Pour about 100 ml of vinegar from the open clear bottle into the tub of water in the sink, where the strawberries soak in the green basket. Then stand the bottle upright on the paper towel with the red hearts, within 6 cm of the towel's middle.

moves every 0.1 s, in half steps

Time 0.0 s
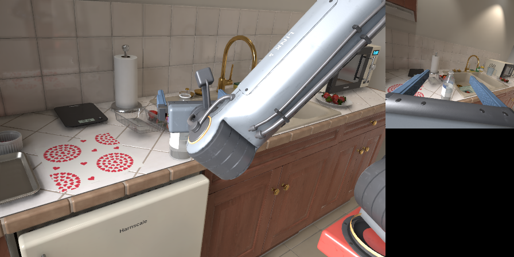C525 R504553412485508599599496515128e586469351

hold
R503504511495498497500
R506510529485496494500
R511516545476494490500
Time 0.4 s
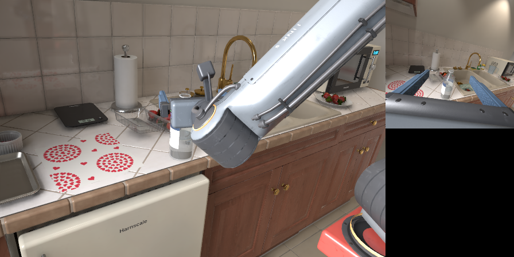C525 R505554417484516597598494518128e590469352

R513522554470492487500
R514524559469488486500
R513526561469484486500
R515526562469480486500
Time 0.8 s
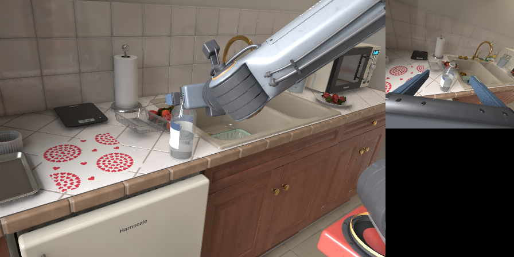C525 R508560430477540589595488529128e606468353

R515528562470476487500
R518528561477472489500
R516530560479470488500
R515532557483468490500
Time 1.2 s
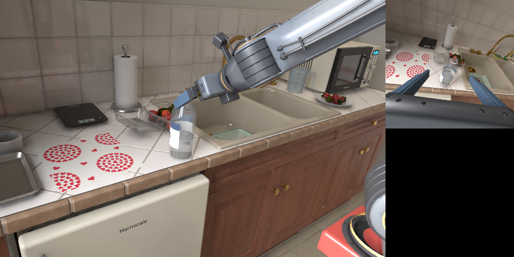C525 R511566444464557574585487551128e614469347

R514532555485468494500
R514530547489468496500
R511526541492470498500
R513528533494472499500
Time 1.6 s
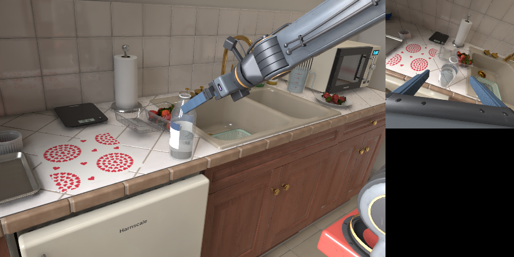C525 R513573454450564558570490571128e608469346

R511530532494468503500
R510530534498466508500
R510528534500466512500
R509528528501466514500
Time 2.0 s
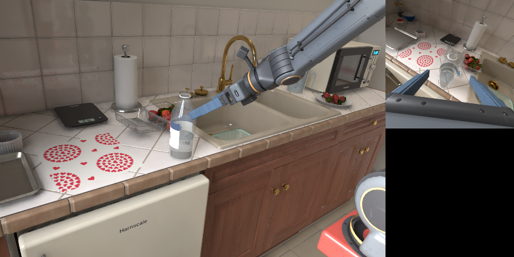C525 R516580461432561542549495587128e600468356

R510530527502468517500
R509528521504470521500
R509526517505474524500
R507522516505478524500
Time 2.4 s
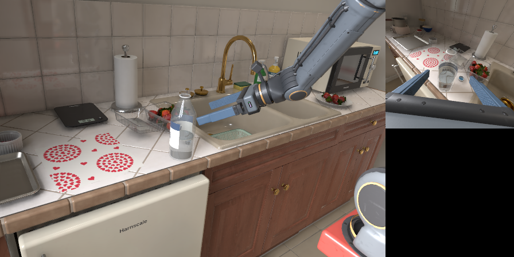C525 R518586466416547526530499595128e595471377

R506516510505484519500
R504510505504490514500
R502504501500494507500
hold
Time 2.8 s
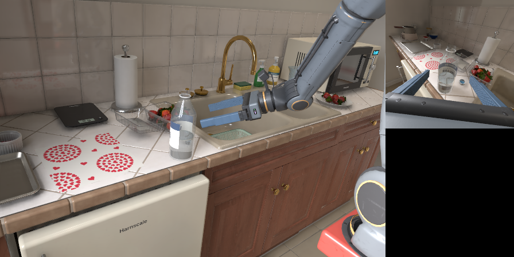C525 R519588467410539521523500597128e594475389

R498500499500500500500
hold
R497504501
R480514502
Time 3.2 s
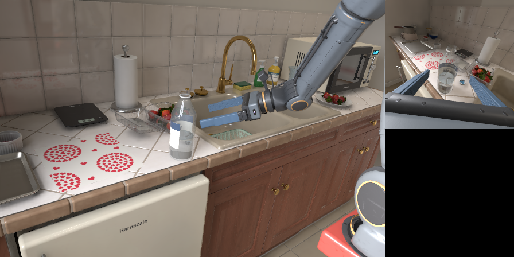C525 R518588468410539521523500597128e594475390

R459526506500500500497
R443536511
R434540515500500500490
R431540515
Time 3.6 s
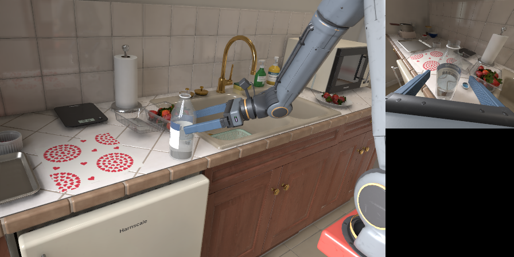C525 R504597470411540521523500597118e588479398

R434534515500500500488
R445526512
R457518510
R478508506
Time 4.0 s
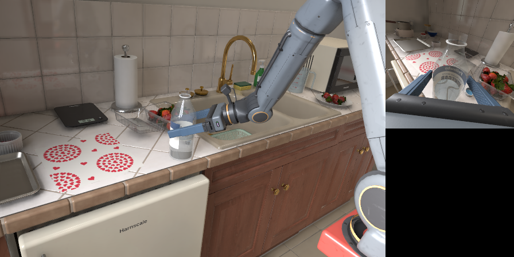C525 R493602472411540521523500597110e580484404

R494502503
hold
R500500500500500500464
hold
hold
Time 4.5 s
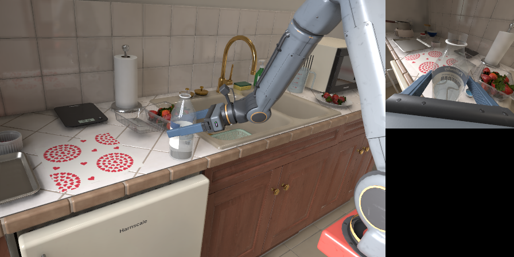C525 R493602472411540521523500597094e579484405

hold
hold
hold
hold
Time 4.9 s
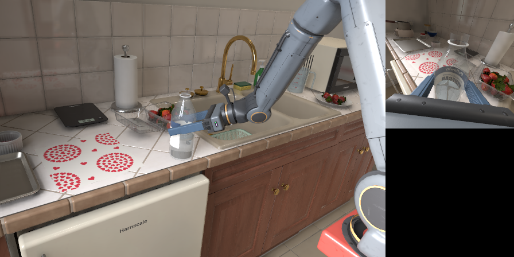C525 R493602472411539521523500597078e579484405

R500502500500500500495
hold
hold
hold
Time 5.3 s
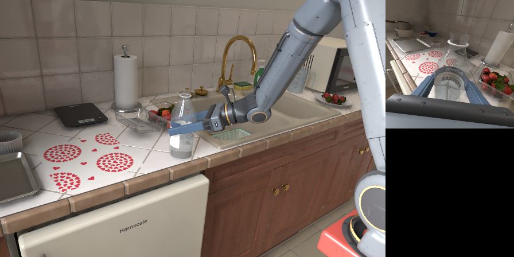C525 R493602472411539521523500597078e579484405

hold
hold
R500484500
R502464501
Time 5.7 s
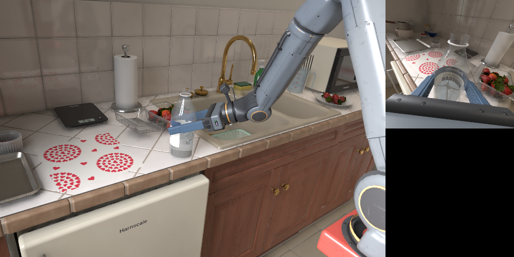C525 R493600472411540521523500597078e580484404

R504446505
R508438509
R512446512
R513462514
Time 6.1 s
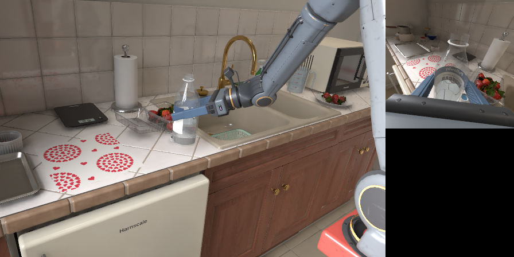C525 R495589474411540521523500597078e584479396

R506480510
hold
hold
hold
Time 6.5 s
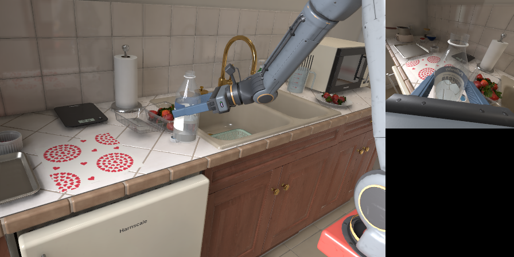C525 R495587475410539521523500597078e585479396

R517498510494502503500
R536498521486502504500
R553498533478500506500
R561498538473500507500
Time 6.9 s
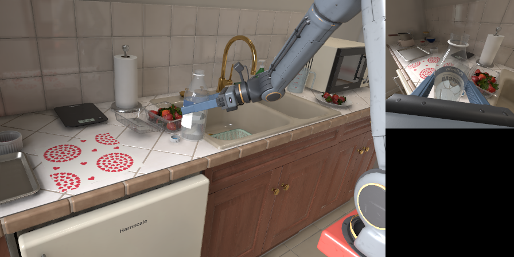C525 R504587481409539516523514596078e587480399

R568502542467500509500
R566504541467500509500
R560506540467500509500
R554506534466500510500
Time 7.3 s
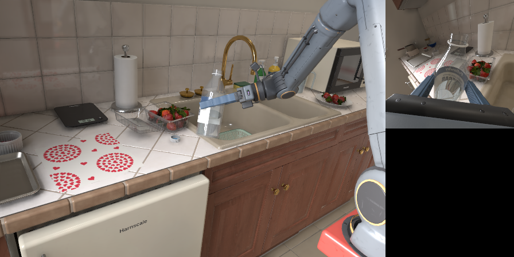C525 R518588490407536505521540589078e593486411

R549508531466502510500
R546510529467502509500
R541510524467500509500
R538512522467500509500
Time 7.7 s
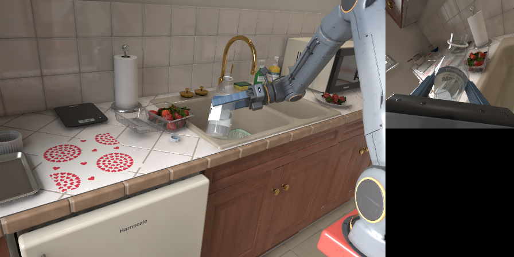C525 R528591496405530497517563575078e598493421

R534512522467502509500
R530512520467500509500
R529512517467500509500
R528514516467502509500
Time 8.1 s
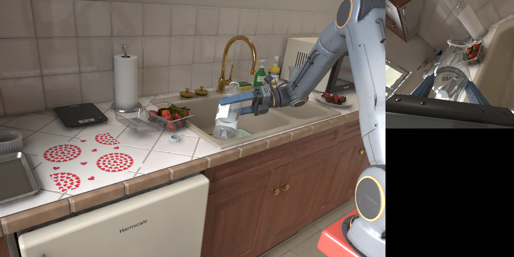C525 R534594500403523490513581557078e602502431

R526514515467502509500
R524514514470500508500
R521514515472500509500
R520512514473502507500
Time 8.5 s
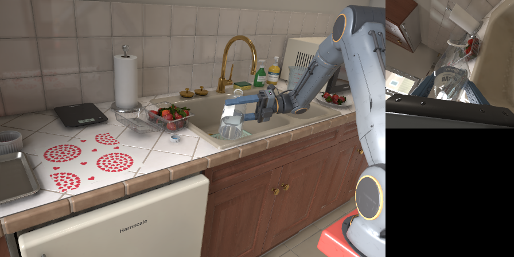C525 R540597504402514486508593536078e605511438

R517508510478502506500
R512504507484500504500
hold
hold
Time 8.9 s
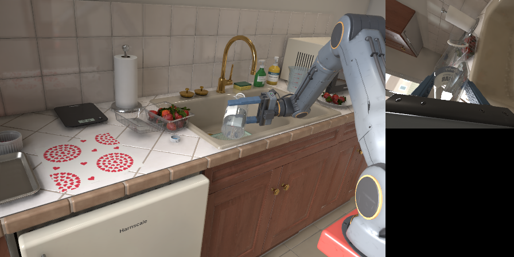C525 R542599505402511485506596527078e607515441

hold
hold
R503498499495500501500
R504496500489500503500
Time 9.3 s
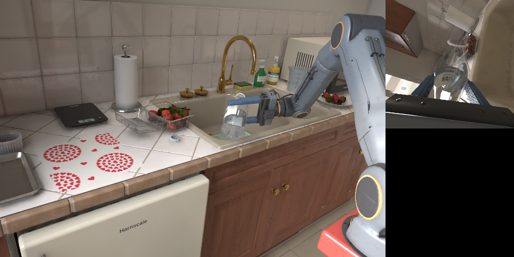C525 R542598505402510484506597525078e607515441

R505496499484500504500
R506496497481500505500
R508498498480500507500
R509496501478500506500
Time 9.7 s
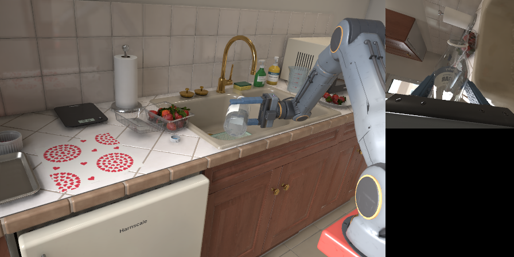C525 R544598505401504483502599511078e608518443

R506496501479500504500
R503496499484500504500
R500498500488500505500
R500496500492500502500
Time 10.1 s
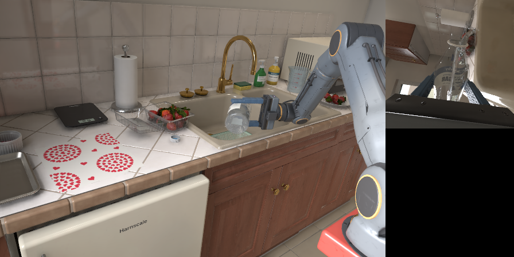C525 R544598505401499483500600499078e609521444

R500496500495500501500
hold
hold
hold
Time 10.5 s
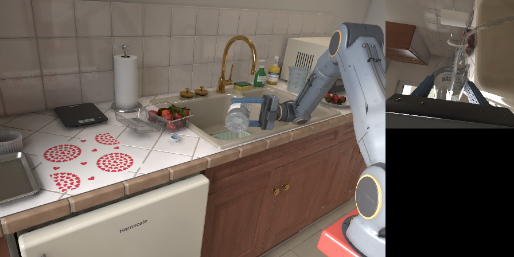C525 R544597505401499483499600498078e609521444

hold
hold
hold
hold
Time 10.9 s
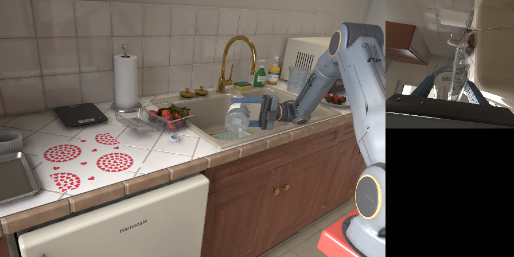C525 R544597505401499483499600498078e609521444

hold
hold
hold
hold
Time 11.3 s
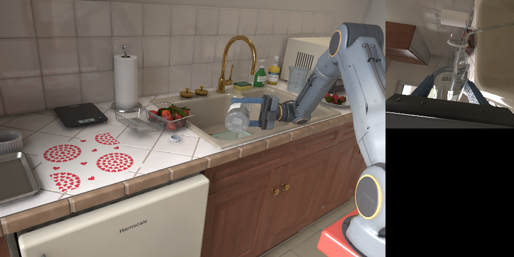C525 R544597505401499483499600498078e609521444

hold
hold
hold
hold
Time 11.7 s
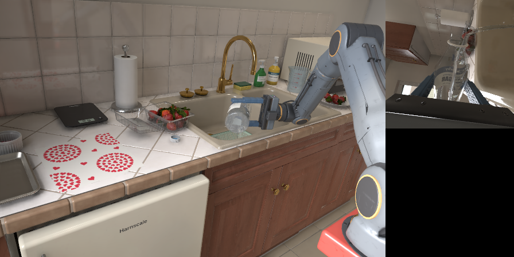C525 R544597505401499483499600498078e609521444

hold
hold
hold
hold
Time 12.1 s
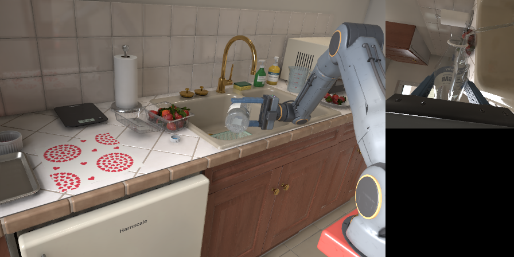C525 R544597505401499483499600498078e609521444

hold
hold
hold
hold
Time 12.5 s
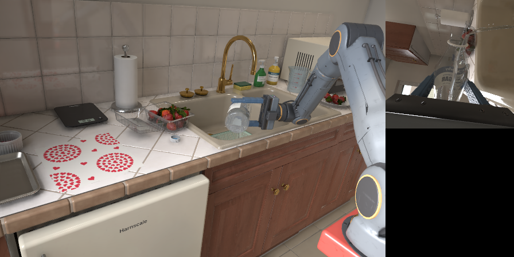C525 R544597505401499483499600498078e609521444

hold
hold
hold
R500498500497500501500
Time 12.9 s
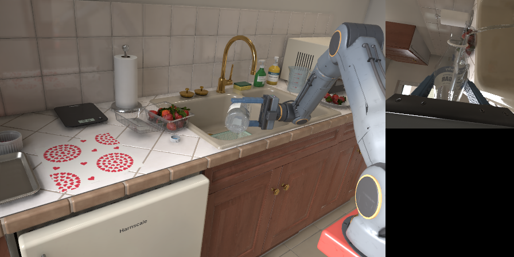C525 R544597505401499483499600498078e609521444

R500498500496500500500
hold
R499498497497500501500
hold
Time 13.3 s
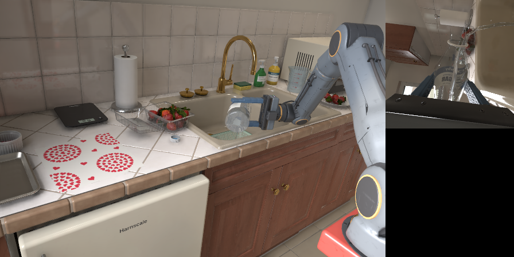C525 R544597505401498483499600495078e609521444

hold
hold
hold
hold
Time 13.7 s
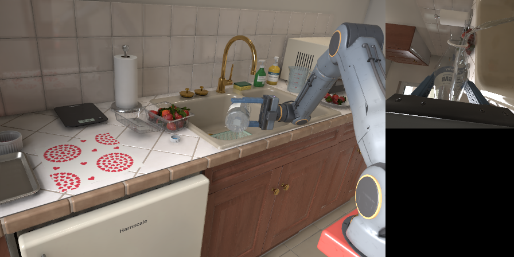C525 R544597505401498483499600495078e609521444

hold
R500496500503500499500
R500488500514500496500
R500476500527500493500
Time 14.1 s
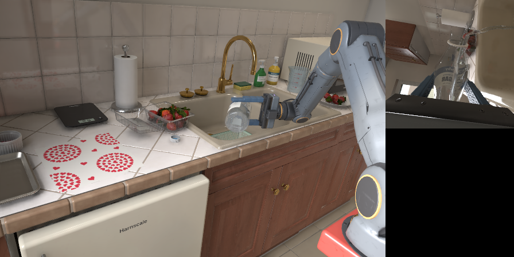C525 R544596505401501483501600503078e609520444

R500470500533500491500
R500470500534500490500
R498470499534500490500
R495468497533500491500
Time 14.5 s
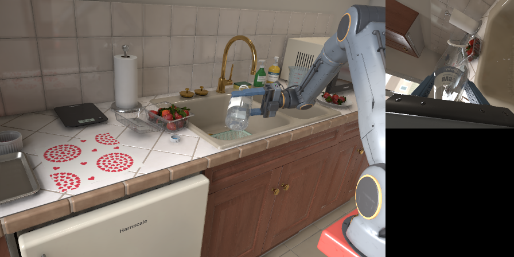C525 R544589505402513485508595530078e608510437

R489470496533500491500
R481470493533498491500
R473470491533498491500
R467470490533500491500
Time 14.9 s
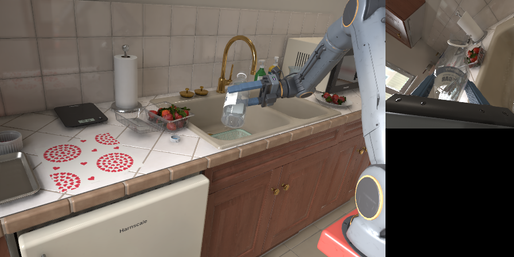C525 R539583503403522490513583555078e605501430

R460470486533500491500
R453470484533498491500
R447470483533498491500
R444470481533500491500
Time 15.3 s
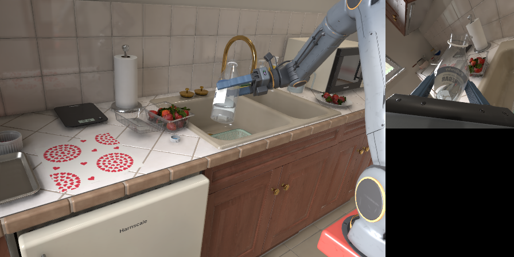C525 R528577500405530496517564575078e600491419

R437472477533500491500
R427472474533500491500
R418476471533500491500
R411478469530498492500
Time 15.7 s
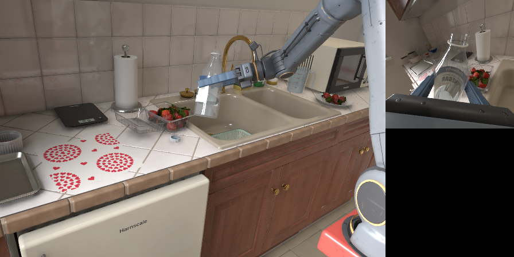C525 R511571493407536506521540589078e593483407

R405482468525498493500
R404486467521500496500
R405490465518500497500
R405494465515500495500
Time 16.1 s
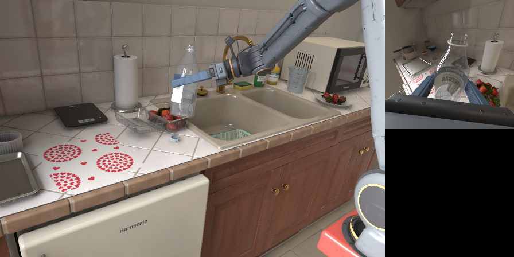C525 R490569486408538512522524595078e586479398

R403496464514498496500
R402498466511498497500
R404500467508500498500
R403502464508500498500
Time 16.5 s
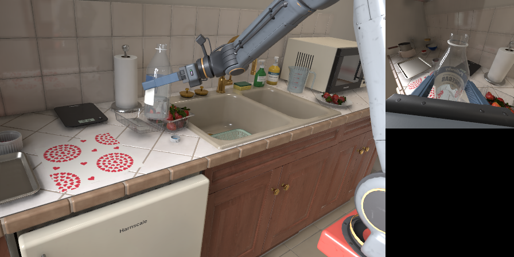C525 R468569477409539515522514597078e578479394

R403504464508500498500
R402506466507500500500
R402510466505498499500
R405514465505498499500
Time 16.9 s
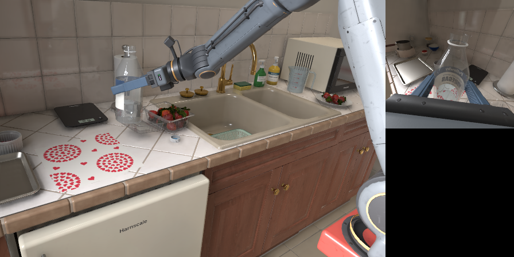C525 R447572469410540516521508597078e569481392

R408520467505500499500
R410526468507500500500
R417538472504500500500
R425548475503500499500
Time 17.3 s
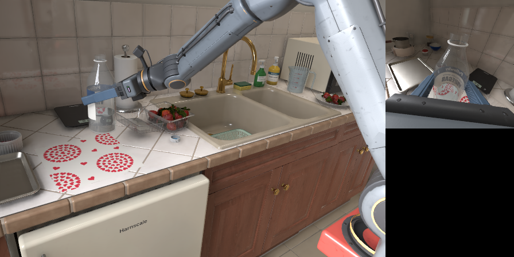C525 R428579461410539518521503598078e558486392

R439556478503500499500
R453564482503500499500
R468566491502500501500
R481566496
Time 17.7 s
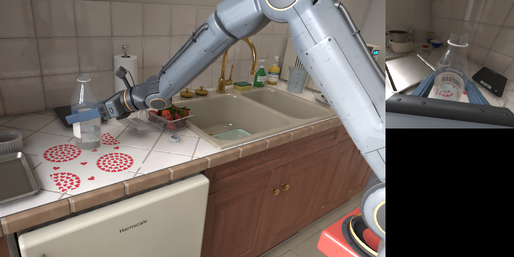C525 R418593458410539519521501598078e547494395

R492554498
R495540497
R498520499
hold
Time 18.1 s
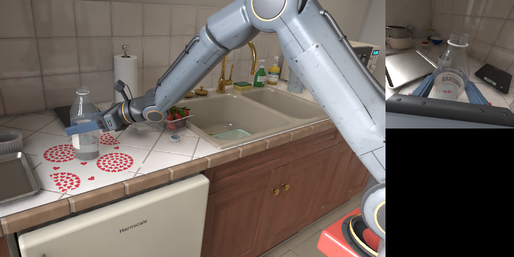C525 R417601458410539519521501598078e542499398

hold
hold
hold
R500502500501500498500
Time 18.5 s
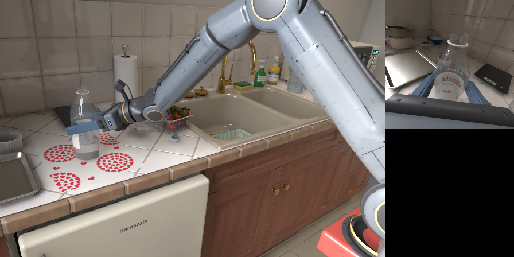C525 R417601458410539519521501598078e542499398

R500506500
R501508498
R503508499
R500508500
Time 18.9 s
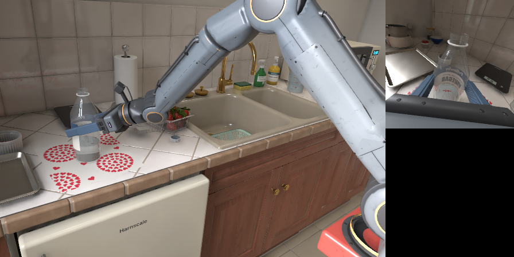C525 R417602458410539519521500598078e542499398

R500498500
hold
hold
hold
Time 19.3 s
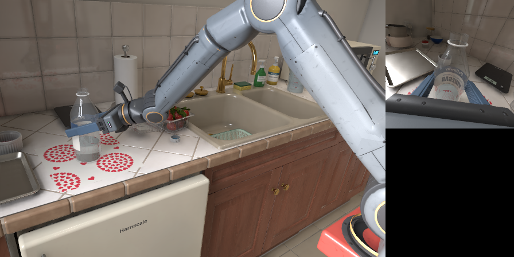C525 R417602457410540519521500598078e542499398

hold
hold
R500500500502500501527
hold
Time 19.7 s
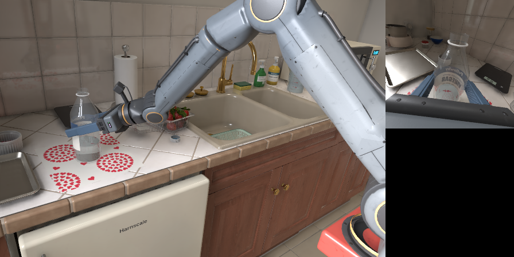C525 R417602458410539520521500598078e542499398

hold
hold
hold
hold
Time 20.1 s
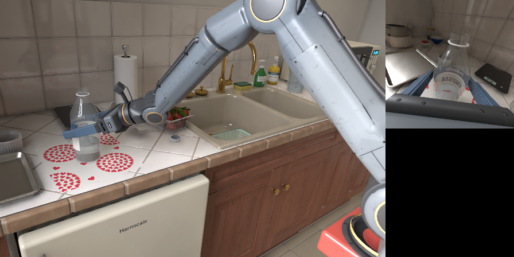C525 R417602458410539520521500598105e542499398

hold
hold
hold
R529488494500500500509
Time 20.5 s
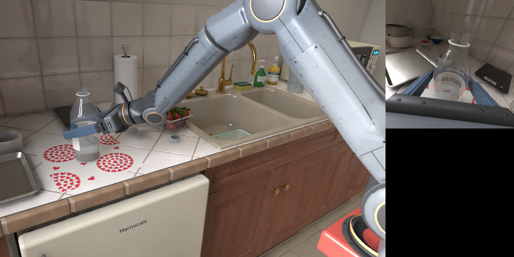C525 R418602457410539520521500598105e542499398

R556474487500500500520
R576462481
R584460479498500499523
R585448480
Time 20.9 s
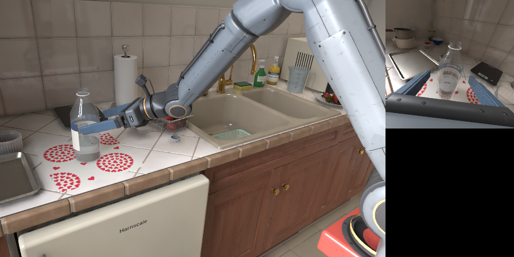C525 R436593454410539520522500598128e553489394

R577444480
R562450485
R545460489
R524478495
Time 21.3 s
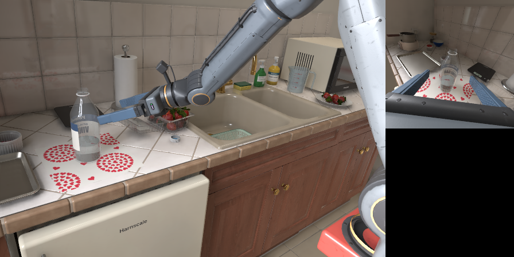C525 R448583451410539520522500598128e566480386

hold
hold
hold
hold
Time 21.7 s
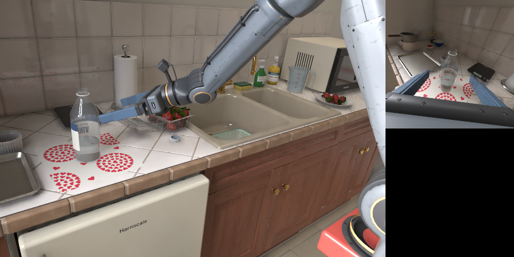C525 R448583451410539520521500598128e567479386

hold
hold
hold
hold
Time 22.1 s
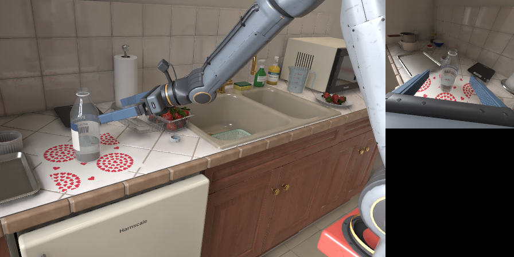C525 R448583451410539519521500598128e567479386

hold
hold
hold
hold
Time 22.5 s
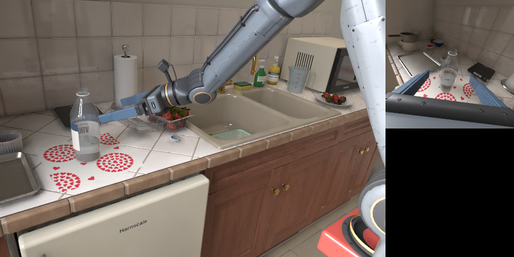C525 R448583451410539519521500598128e567479386

hold
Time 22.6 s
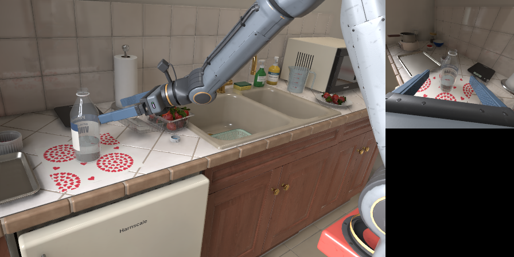C525 R448583451410539519521500598128e567479386

hold
hold
hold
hold
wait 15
done
